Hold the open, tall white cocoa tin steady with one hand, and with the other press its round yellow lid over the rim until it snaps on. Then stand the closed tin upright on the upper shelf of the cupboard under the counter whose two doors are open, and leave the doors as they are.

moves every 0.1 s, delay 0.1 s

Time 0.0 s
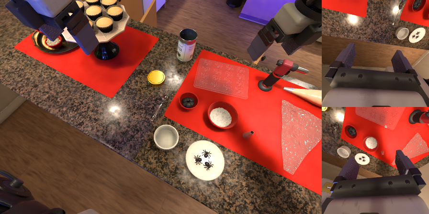C565 R571572325493600504597506525094e601540247 L454558318509599503589493455094e375513281

hold
R500497500 L500497500
R500490500e500491500 L500490500e500491500
R500481500e500482500 L500482500e500482500
R500476501e500476500 L500476501e500477500
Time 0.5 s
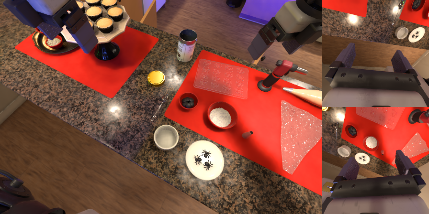C565 R571572325493600504597506525094e600541247 L454558318509600503589493455094e375514281

R500477500e500477500 L500477500e500477500
R500480500e501479500 L500480500e500478500
R500488500e501485500 L500488500e500484501
R500496500
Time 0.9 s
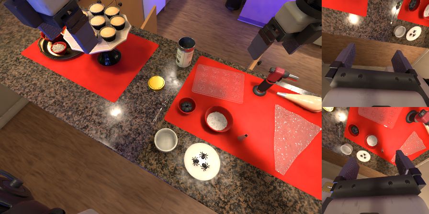C565 R571572325493600504597506525094e600540247 L454558318509599503589493455094e375513281

hold
hold
hold
L500499500
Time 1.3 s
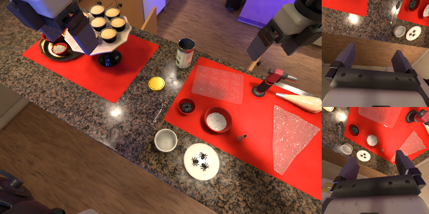C565 R571573325493600504597506525094e601540247 L454559318509599503589493455094e375513281

B501500501
B505500506
B511500513
B517500522
B523499529
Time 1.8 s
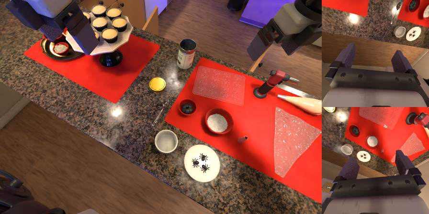C565 R571573325493600504597506525094e601540248 L454559318509600503589493455094e375513282

B530499536
B536498543
B542496549
B547494555
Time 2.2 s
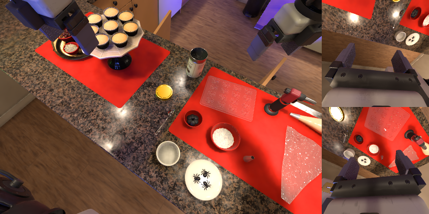C565 R571573325493600504597506525094e601540247 L454559318510599503589493455094e375513281

B553492560
B557488565
B561484569
B564481573
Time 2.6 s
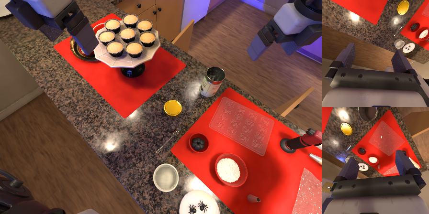C565 R571573325493600504597506525094e601540247 L454558318510599503589493455094e375513281

B566477576
B567471578
B567467578
B566463579
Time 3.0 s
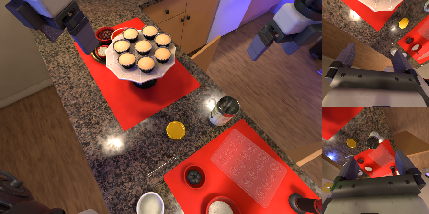C565 R571572325493600504597506525094e601540247 L454558318510599503589493455094e375513281

B562460579
B559457578
B554455576
B549454573
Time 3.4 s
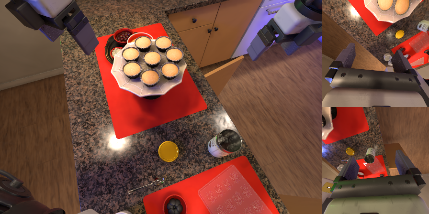C565 R571573325493600504597506525094e600540247 L454559318510599503589493455094e375513281

B544455569
B539456566
B533457561
B528460556
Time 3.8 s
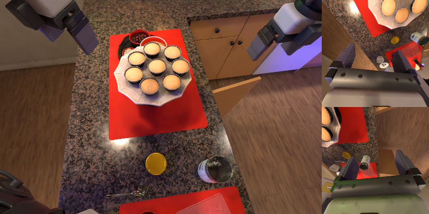C565 R571572325493600504597506525094e600540247 L454559318510599503589493455094e375513281

B523464550
B519469544
B515473538
B511478530
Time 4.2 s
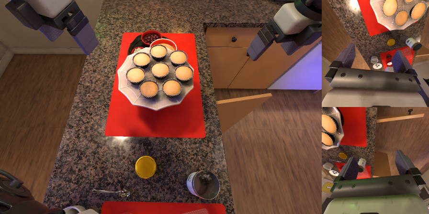C565 R571572325493600504597506525094e600540247 L454559318510599503589493455094e375513281

B507484523
B505489515
B502495508
B501497504
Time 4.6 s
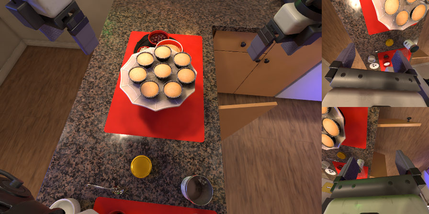C565 R571572325493600504597506525094e601540247 L454559318510599503589493455094e375513281

B502494507
B505488515
B508482523
B510476530
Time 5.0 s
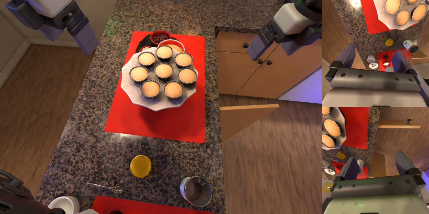C565 R571573325493600504597506525094e601540247 L454558318509600503589493455094e375513281

B511470537
B512464544
B512458550
B513452555
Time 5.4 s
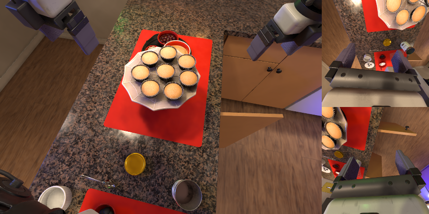C565 R571573325493600504597506525094e601540247 L454559318510599503589493455094e375513281

B513447560
B511441565
B508437569
B506432572
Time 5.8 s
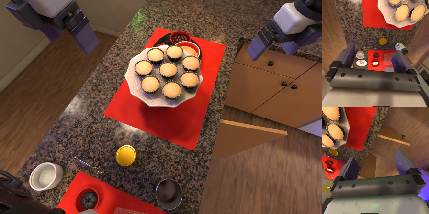C565 R571572325493600504597506525094e601540247 L454558318510599503589493455094e375513281

B503429575
B499426576
B495426577
B491426577
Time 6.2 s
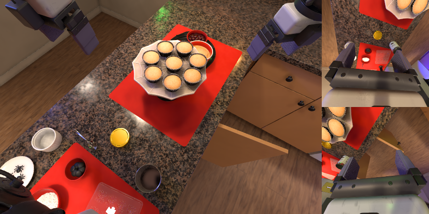C565 R571572325493600504597506525094e600540247 L454559318510599503589493455094e375513281

B487427577
B483429576
B479433574
B476438571
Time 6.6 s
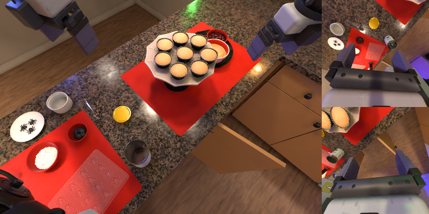C565 R571572325493600504597506525094e600540247 L454559318510599503589493455094e375513281

B475442568
B475448564
B474453560
B475460554
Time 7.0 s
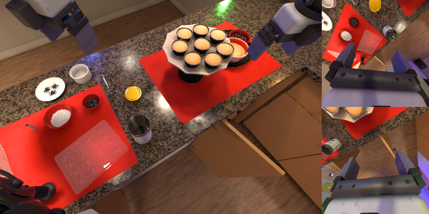C565 R571572325493600504597506525094e600540247 L454559318510599503589493455094e375513281

B477466548
B479471542
B481476536
B484482528
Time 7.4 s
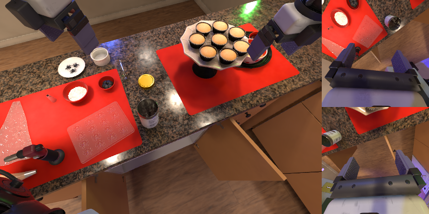C565 R571572325493600504597506525094e601540247 L454559318510599503589493455094e375513281

B488487521
B493492514
B497496507
hold
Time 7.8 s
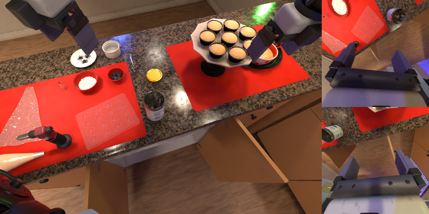C565 R571573325493600504597506525094e601540247 L454559318510599503589493455094e375513281

hold
hold
hold
hold
R498502500501499501500
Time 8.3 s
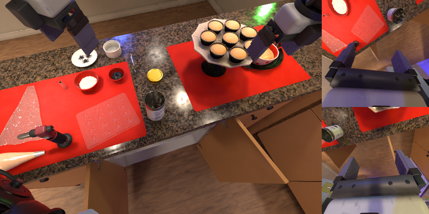C565 R571572325493600504597506525094e601540247 L454559318509599503589493455094e375513281

R494505501501496504500
R489509502502492507500e503506499
R483512502504489510500e505507498
R478515502506487512500e507510496
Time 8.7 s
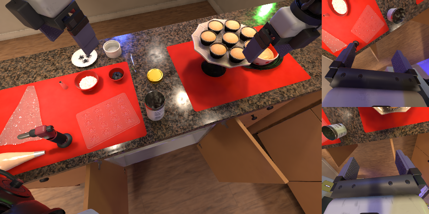C565 R568575326486599506594512532094e601541247 L454559318509599503589493455094e375513281

R473516501508485515500e508514497
R469516501510483518500e509516496
R465515499513482521500e512521494
R463513498515483524500e512521494
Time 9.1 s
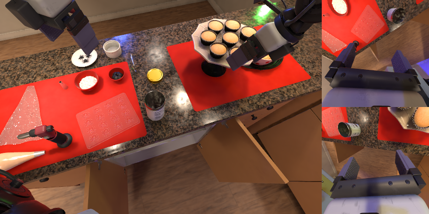C565 R556582326461591512579526555094e604546246 L454558318509599503589493455094e375513281

R462510497517484525500e513523491
R462506496519487526500e513524490
R464502495521490526500e513526489
R469499494522495526500e513528488
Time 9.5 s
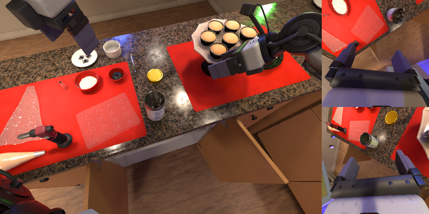C565 R540585325429567520554534577094e609556243 L454559318509599503589493455094e375513281

R475497495523499525500e514530485
R481496496522504524500e512529486
R489497497520509521500e512529483
R496501497518514517500e512530481
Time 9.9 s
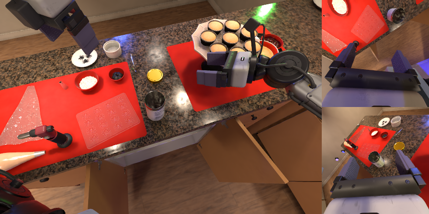C565 R530584323412530537544524586094e615567237 L454558318509599503589493455094e375512281

R502503497515517513500e509528483
R508510497511520509500e509527481
R512515497507521505500e508525481
R515521494504521501500e507523481
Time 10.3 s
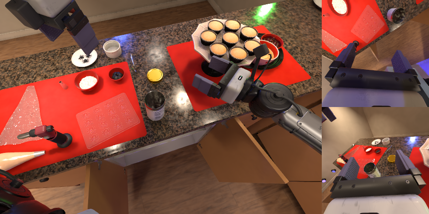C565 R532587321422506562562516576094e619578230 L454558318510599503589493455094e375513281

R516525492500520498500e506521481
R517531489496519494500e505518482
R515533486495517492500e504517483
R514532484493514491500e504516483
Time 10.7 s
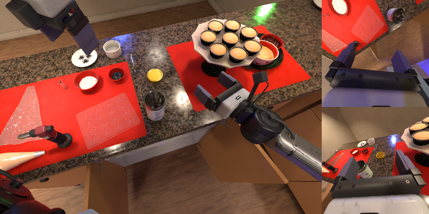C565 R539598318443510582582513556094e622587222 L454559318509599503589493455094e375513281

R511530483492511490500e503513486
R510528483491508490500e502510488
R508525483492506491500e502508489
R506520485493505493500e501507491
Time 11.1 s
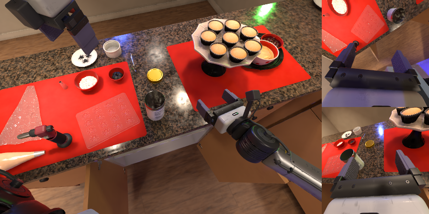C565 R544610310458527587591507541094e623593216 L454558318510599503589493455094e375513281

R504516488494503494500e501504494
R503511492496502496500e501502496
R502506495497501498500e500502498
Re500501499
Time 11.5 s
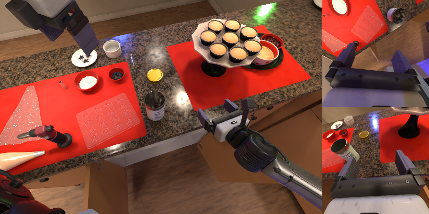C565 R545616306464536586593502537094e624595213 L454558318509599503589493455094e375513281

R500500500
hold
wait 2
L498500501
L494501503501498499500
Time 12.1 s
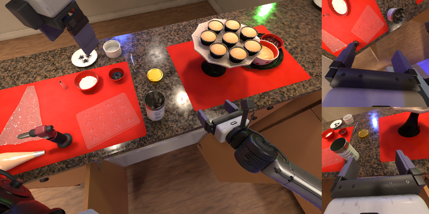C565 R545616306465537586593503537094e624595212 L454558318509599503589493455094e375513281

L489502505501496499500
L484503507501495499500
L479504510501494498500e484514493
L476507511501493497500e481518492
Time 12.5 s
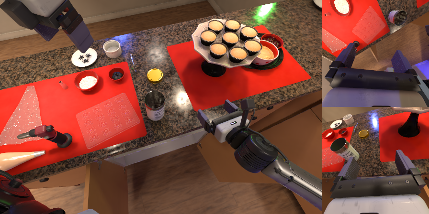C565 R545616306465537586593503537094e624595212 L449559320510599505591492459094e372516280

L473510512501492497500
L472513513501491497500
L472517513501491497500e479534495
L473522513500491497500e480537496
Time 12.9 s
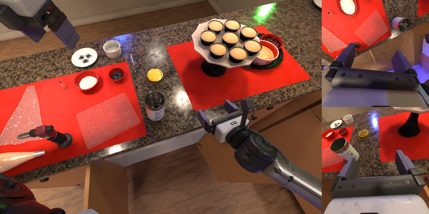C565 R545617306465537586593503537094e624595212 L438563324515599508595488469094e363527278

L477526512500492497500
L483529512499493497500e487544504
L490532512499495497500e491548508
L497534513499496497500e497549513
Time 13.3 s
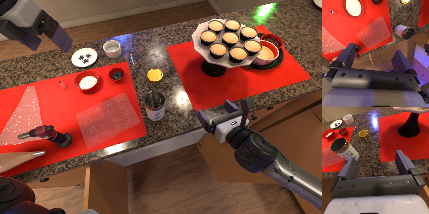C565 R545617306465537586593503537094e624595212 L429574330519598509597483481094e356544277

L505534512499498498500e502547517
L514533511e509546520
Re500501500 L522531511500501500500e515543525
L528528510500502500500e521539528
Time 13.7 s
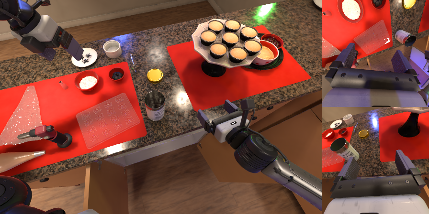C565 R545617306465537586593503537094e624595212 L430588335522597509597480484094e357564284

L534522510502504501500e524532529
L537519509503505502500e528524530
L539514507504506503500e529518529
L539510505504506504500e532514529
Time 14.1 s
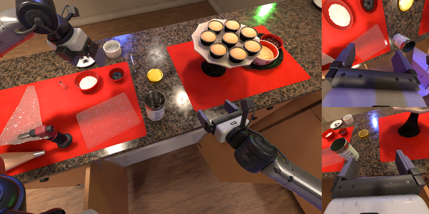C565 R545617306465537586593503537094e623595212 L444598339521597509596482479094e366577296

L538506504505506504500e532508527
L536503503506505504500e530504524
L532501502506505504500e528501521
L528499501505505504500e526499518
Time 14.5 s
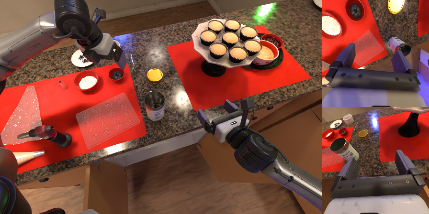C565 R545616306465537586593503537094e623595212 L460601341516598515595489470094e379581308

L524498501505504503500e521498514
L519498501505503502500e518496511
L514499500504502502500e513498508
L509499500502502501500e508498505
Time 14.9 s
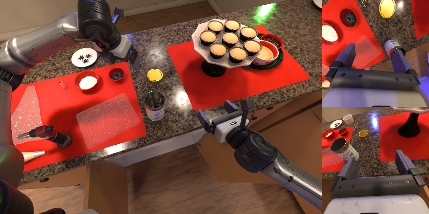C565 R545617306465537586593503537094e623596212 L470600342512597521593496464094e389581314

hold
L501499500500500500500
hold
L500500500
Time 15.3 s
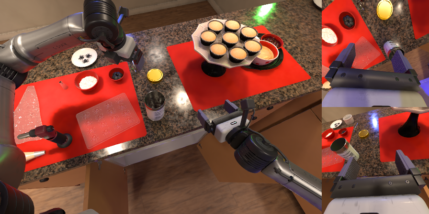C565 R545616306465537586593503537094e624595212 L472600342511597523593498462094e391580316

hold
R495505498501500500500 L503505505
R488514496503500500500 L510511512501498500500
R479523491505499501500 L517519520502497500500
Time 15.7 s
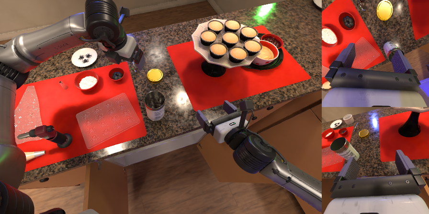C565 R544618305465536586593502537094e623596212 L473601343511597523593498463094e391580316

R473529487506499502500 L521525526502496500500
R470530481506499502500 L523530528502495500500
R468527475506499502500 L523534528503495500500
R469523470506500502500 L522537526503495499500
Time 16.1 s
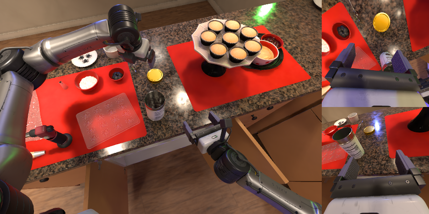C565 R533630299463528588592501538094e617613209 L482612354509596526595499469094e400585319

R469519466506500502500 L520539524503496499500
R471514463505499501500 L518540522502496500500
R473510463505499501500 L516540520502496500500
R478506468505499501500 L513535516502496500500
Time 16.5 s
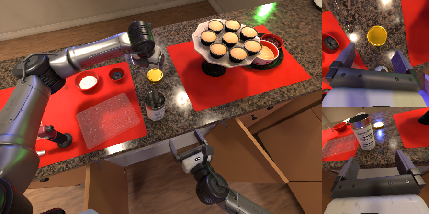C565 R521637284462520590592500539094e608629200 L490629364508595529597500475094e410593321

R482503475 L508528511502497500500
R490501485502500501500 L505516507502498499500
L503506504
R500501499
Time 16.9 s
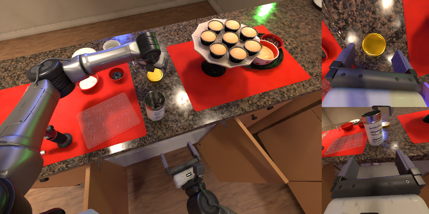C565 R514638275461515591592500539094e603636192 L493638368507595532598500478094e415598321

hold
R500500500
hold
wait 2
R495501511501500501500 L500511503
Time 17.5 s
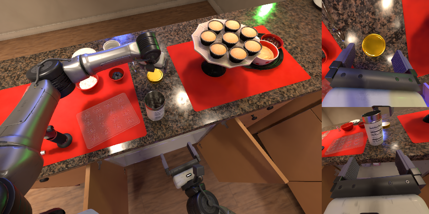C565 R514638275461515591592500539094e602636191 L493638368507594532598500478094e415598321

R490501523503500501500 L500521505
R485501535505500502500 L500525506
R482501541506500503500 L500521506
R481502544507500503500 L501518503
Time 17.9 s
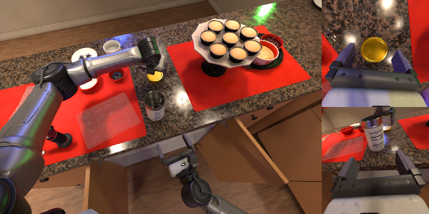C565 R510639286461510591592500539094e598639197 L493646370507595532598500479094e416601320

R482501541507500502500 L500516501
R486501532505500502500 L500515500
R491501522503500501500 L500513500
R496501511501500501500 L501507500
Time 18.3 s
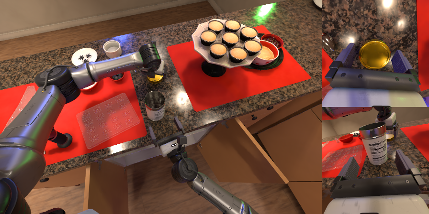C565 R503639301461501592592500539094e586644208 L494653371507594532598500478094e418604319

L500503499
hold
R500501500 L500500500500500500460
L500500501500500500460
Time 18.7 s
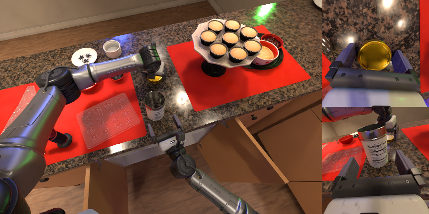C565 R502639303460500592592500540094e584644209 L494654371507594532598500478094e418604319

L500500500500500500460
L500500500500500500460
L500500500500500500490
L500500500500500500490
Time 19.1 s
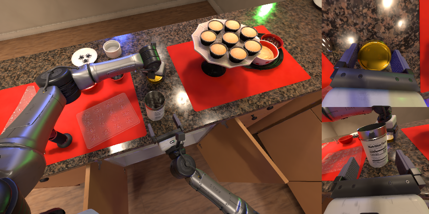C565 R502639303460500592592500540094e584645209 L494654371507594532598500478083e418604319

L500500500500500500490
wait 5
R497500508 L500487498
R493501517 L500473495500499500500
R490501524 L500460491500497500500
R489501525 L500454486500495501500e494480506
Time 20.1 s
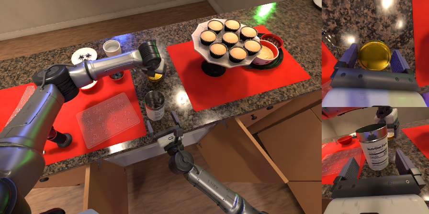C565 R500640307461500592592500539094e582644212 L494647369507594532598500480083e417603319

R490502524 L500451481500495501500
R490502523 L500450478499494500500
R491502521 L500455471499493500500
R493501517500500500460 L501462462499492500500
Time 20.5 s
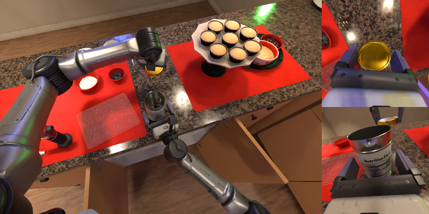C565 R496641317460500592592500540094e576644220 L494627361504594533599500488083e415595321

R497501510500500500460 L501475453500489500500
R499500503500500500460 L501486448500487500500e502496502
L501496445499487501500e504487505
R500500500500500500460 L501501446499488501500e506479507
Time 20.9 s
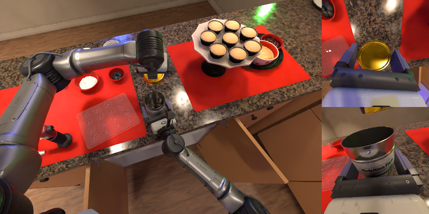C565 R494641321460500592592500540089e573644223 L494618344500594534600499501083e415592322

R500500500500500500460 L500504453499489500500e507480506
R500500500500500500490 L500505461499490500500e509483505
R500500500500500500490 L500509474499494500500e506486504
R500500500500500500490 L501511485e503488503
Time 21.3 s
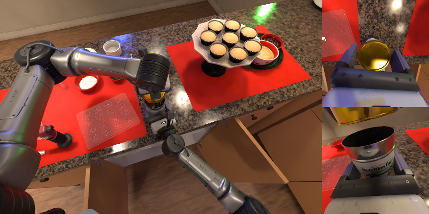C565 R494641321460500592592500540077e573644223 L494619323494594533598500519083e417584325

L500508494499499500500
hold
L500501500
hold
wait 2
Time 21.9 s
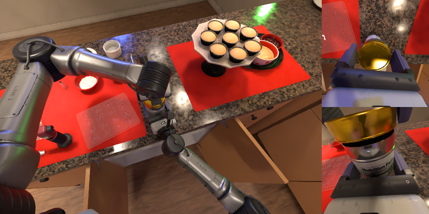C565 R494641321460500592592500540077e573644223 L494621321494595532598500520083e418581325

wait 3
L501502501
L501503501
L501504500
L500503499
L500502500
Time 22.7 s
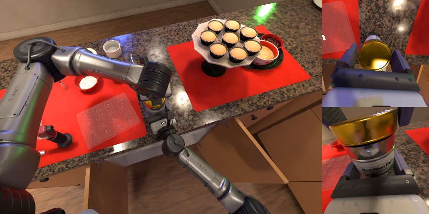C565 R494641321460500592592500540077e573644223 L495623321494595532598500520083e418582325

L500501502
L500502501
L499502500
hold
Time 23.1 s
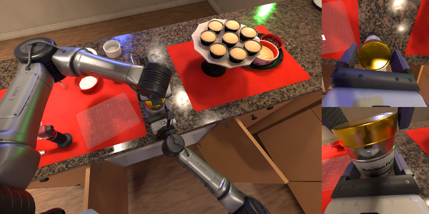C565 R494641321460500592592500540077e573644223 L495623321494595532598500520083e418582325

L500503500
hold
hold
L499502499
L499501499
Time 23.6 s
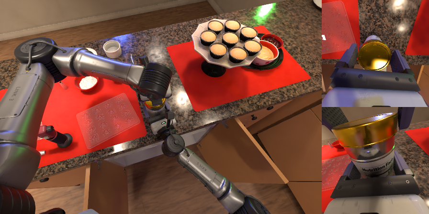C565 R494641321460500592592500540077e573644223 L495623321493595531598500520083e418582325

L499502499
L500502499
hold
hold
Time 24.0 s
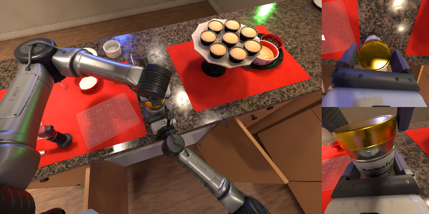C565 R494641321460500592592500540077e573644223 L495624321494595532598500520083e418583325

L499504500
L499507500
L500509500
L500509500
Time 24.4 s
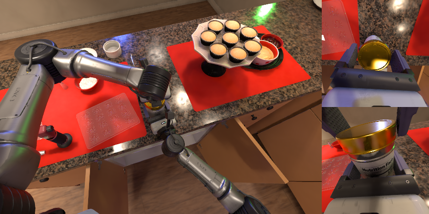C565 R494641321460500592592500540077e573644223 L495625321494595532598499520083e418583325

L500509500
L500509499
L499510499
L499508499
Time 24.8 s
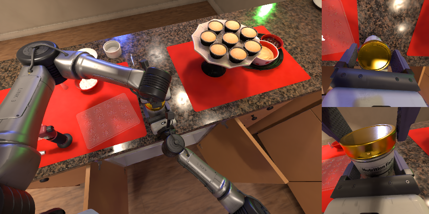C565 R494641321460500592592500540077e573644223 L495627321494595532598500519083e418585325

L499505499
L499503499
hold
L499502500
hold
hold
L499502499500500500511
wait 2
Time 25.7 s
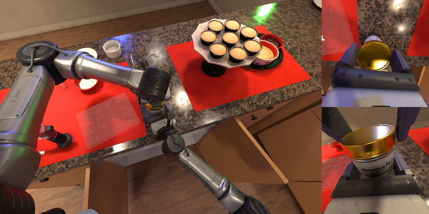C565 R494641321460500592592500540077e573644223 L495627321494594532598499519083e418585325

L500502500
hold
hold
hold
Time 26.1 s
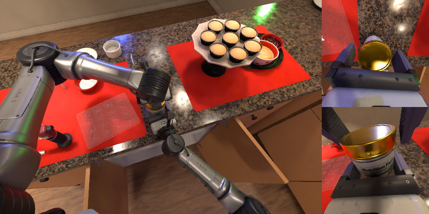C565 R494641321460500592592500540077e573644223 L495628321494595532598500520094e418585325

hold
L500486500
L500472500e503482503
L504465499500502500500e506471505
R500498500 L508466497500505500500e509469505
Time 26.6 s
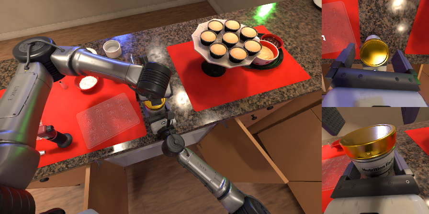C565 R494641321460500592592500540077e573644223 L495620321494595532598500519094e418582325

R501489499 L512474495501511500500e509477504
R503480495 L514484494501516500500
R510482483 L518490493501519500500
R517490469500501500500 L520492491501520500500
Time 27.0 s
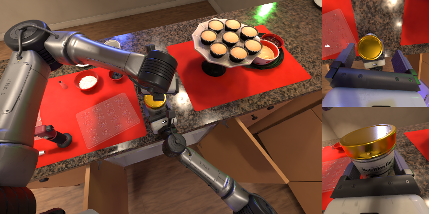C565 R495636320461500592592500539077e576641225 L499610319499594534600500505094e422571327

R523498458500502500500 L521493490501520500500
R524499455501502500500 L520494490500519500500
R525499455501502500500 L520493492501519500500
R525499456 L520493491501519499500
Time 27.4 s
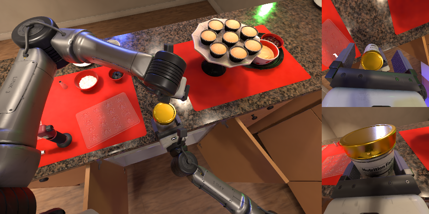C565 R505634302463500593593500537077e586642213 L508607315509594533596500473094e427570328

R525502455500501500500 L520493491501519499500
R524507457500502500500 L520493491501519499500
R520520464501502500500 L519493491501519500500
R515534474501502500500 L517493492500517500500
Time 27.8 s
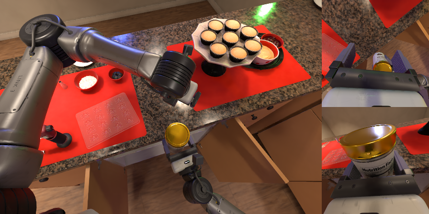C565 R514635286465501594594500535077e596641194 L516604312518593531587500450094e432569328

R508545485500502500500 L512495494500513500500
R503550494500502500500 L508497497501508500500
R500552500500502500500e472514479 L504499499501504500500
R500552501500502500500e477511489
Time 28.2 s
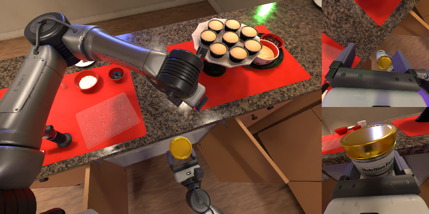C565 R519655279467500595595499533077e590646177 L522602309524593528575501434094e436568328

R500549500500502500500e485507500 L500500500
R501545500
R501534500500501500500
R501523501
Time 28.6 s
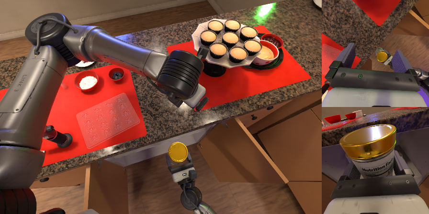C565 R519676279470500595595499530077e583650175 L522602309524593528575501433094e436568328

R500512500
hold
hold
hold
hold
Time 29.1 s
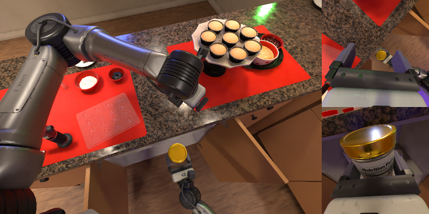C565 R519680279470500595595499530077e582650177 L522602309524593528575500434094e436568328

hold
R500502500e500503500 L500503500e499501500
R500507500e500509500 L500508500e499506500
R500514500e500515500 L500514500e499513500
R500519500e500519500 L500519500e499519500
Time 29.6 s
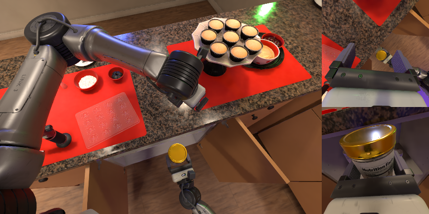C565 R519680279470500595595499530077e582650177 L522603309524593528575500434094e436567328

R500523501e500521501 L500524500e499523500
R500526501e499522502 L500527500e499525500
R500524500e500522501 L500525500e499524500
R500523500e500522500 L500523500e499523500
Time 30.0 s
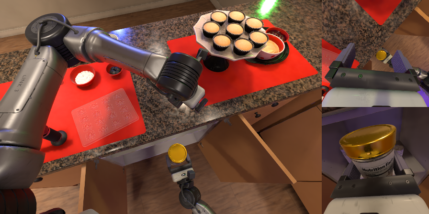C565 R519682279470500595595500530077e582651178 L522604309524593528575500433094e436568328

R500520500e500522499 L500520500e500521500
R500520500e500521500 L500520500e500521500
R500520500e500521500 L500521500e500521500
R500521500e500521501 L500523500e500522500
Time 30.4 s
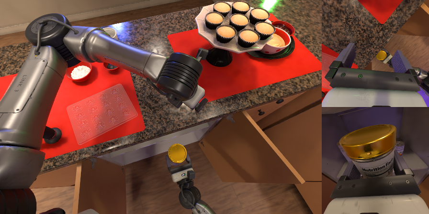C565 R519682279470500595595500530077e582649178 L522604309524593528575500434094e436567328

R500520500e500521500 L500521500e500521500
R500520501e500521500 L500520500e499521500
R500520501e500521500 L500520500e500520500
R500520500e500521500 L500520500e500521500
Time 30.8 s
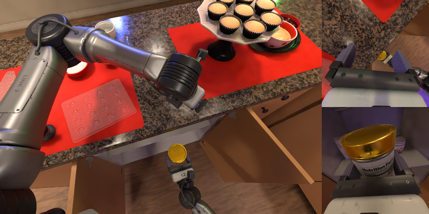C565 R519682279470500595595500530077e582649178 L522604309524593528575500434094e436567328

R500520500e500521500 L500521500e500521500
R500520500e500521500 L500521500e500521500
R500520500e500521500 L501521500e500521500
R500519500e500521499 L500519501e500520500
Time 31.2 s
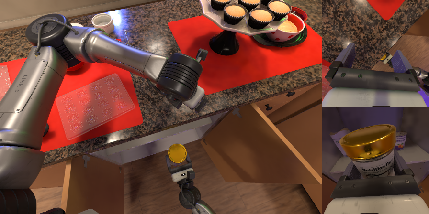C565 R518682279470500595595500530077e582649178 L522604309524593528575500434094e436567328

R501518500e501521498 L500518501e499519500
R501514500e501520497 L500514500e499517500
R500508500e501513499 L500509500
hold
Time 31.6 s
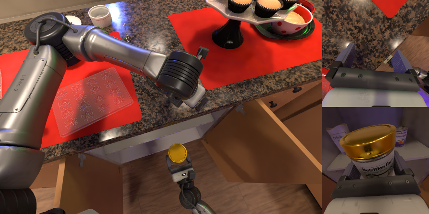C565 R519680279470500595595499530077e582650177 L522602309524593528575500434094e436567329

hold
hold
hold
hold
R497503511
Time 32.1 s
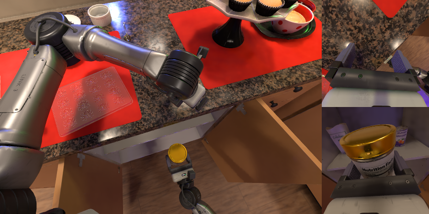C565 R519680279470500595595499530077e583650177 L522602309524593528575500434094e436567328

R493506523 L501500500
R489508535
R487510539
R487511540
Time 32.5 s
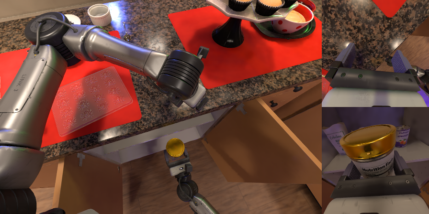C565 R516682287470500595595499530077e579652185 L522602309524593528575501434094e436567329

R487511540
R487511540
R487511541
R488511541
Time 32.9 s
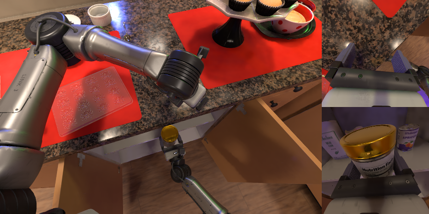C565 R510687304470499595595500530077e570653201 L522602309524593528575501434094e436567329

R488511540499500501500
R488511536
R490510531
R493509521
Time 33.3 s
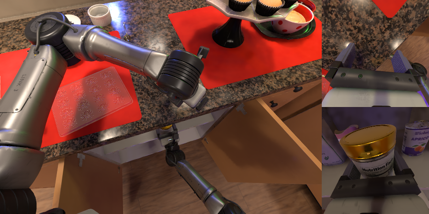C565 R505692320470499595595501530077e559650219 L522602309524593528575501434094e436567328

R496507512
R498507506
R499507503
R499507502
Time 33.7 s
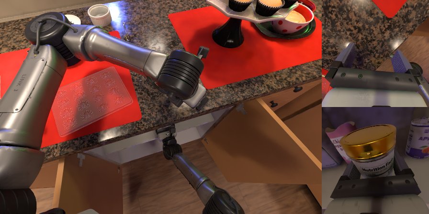C565 R503695327470500595595501530077e552647227 L522602309524593528575501434094e436567328

R500507501
hold
hold
hold
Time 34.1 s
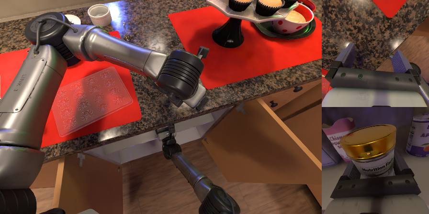C565 R502698327470500595595500530077e549647228 L522602309524593528575501434094e436567328

R501502500500500500517
hold
hold
hold
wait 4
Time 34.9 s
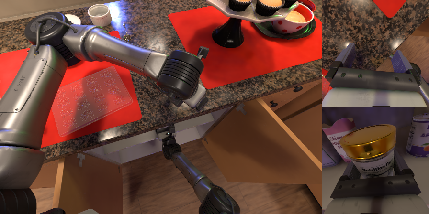C565 R502698327470500595595500530077e549647229 L522602309524593528575500434094e436567328

hold
hold
R501500497
R504500488
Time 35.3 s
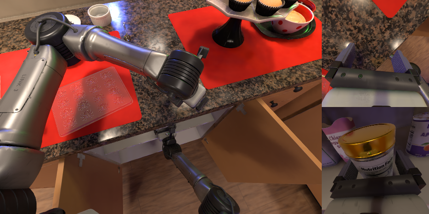C565 R502698327470500595595500530094e549647229 L522602309524593528575500434094e436567328

R507499477
R510498468
R511497464
R511495463
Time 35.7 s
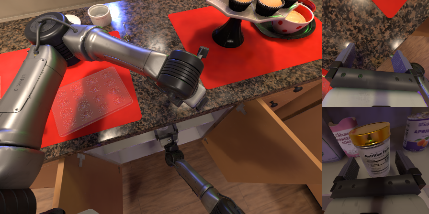C565 R506697317470500595595500530094e556650220 L522602309524593528575500434094e436567328

R511492463500500500500
R512489459
R513488457
R511489463
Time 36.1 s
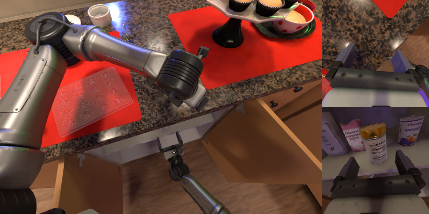C565 R511694301470501595595500530094e568653204 L522602309524593528575500434094e436567328

R508491474
R503495488
hold
R499500500
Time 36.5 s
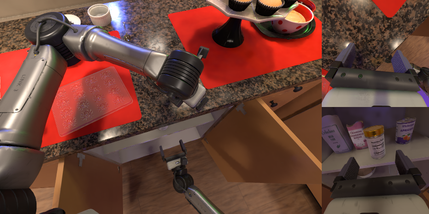C565 R514691291470500595595500530094e575653192 L522602309524593528575500434094e436567329

R500500500
hold
hold
hold
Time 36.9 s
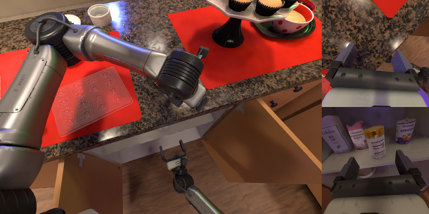C565 R514691291470500595595500530094e575653192 L522602309524593528575500434094e436567329

hold
hold
hold
hold
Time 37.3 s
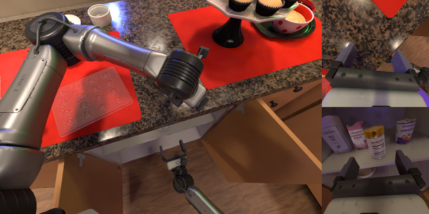C565 R514691292470500595595500530094e575653192 L522602309524593528575500434094e436567328

hold
hold
hold
hold
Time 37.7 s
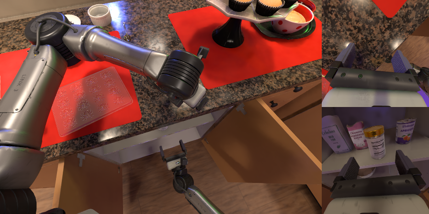C565 R514691292470500595595500530094e575653192 L522602309524593528575500434094e436567328

done
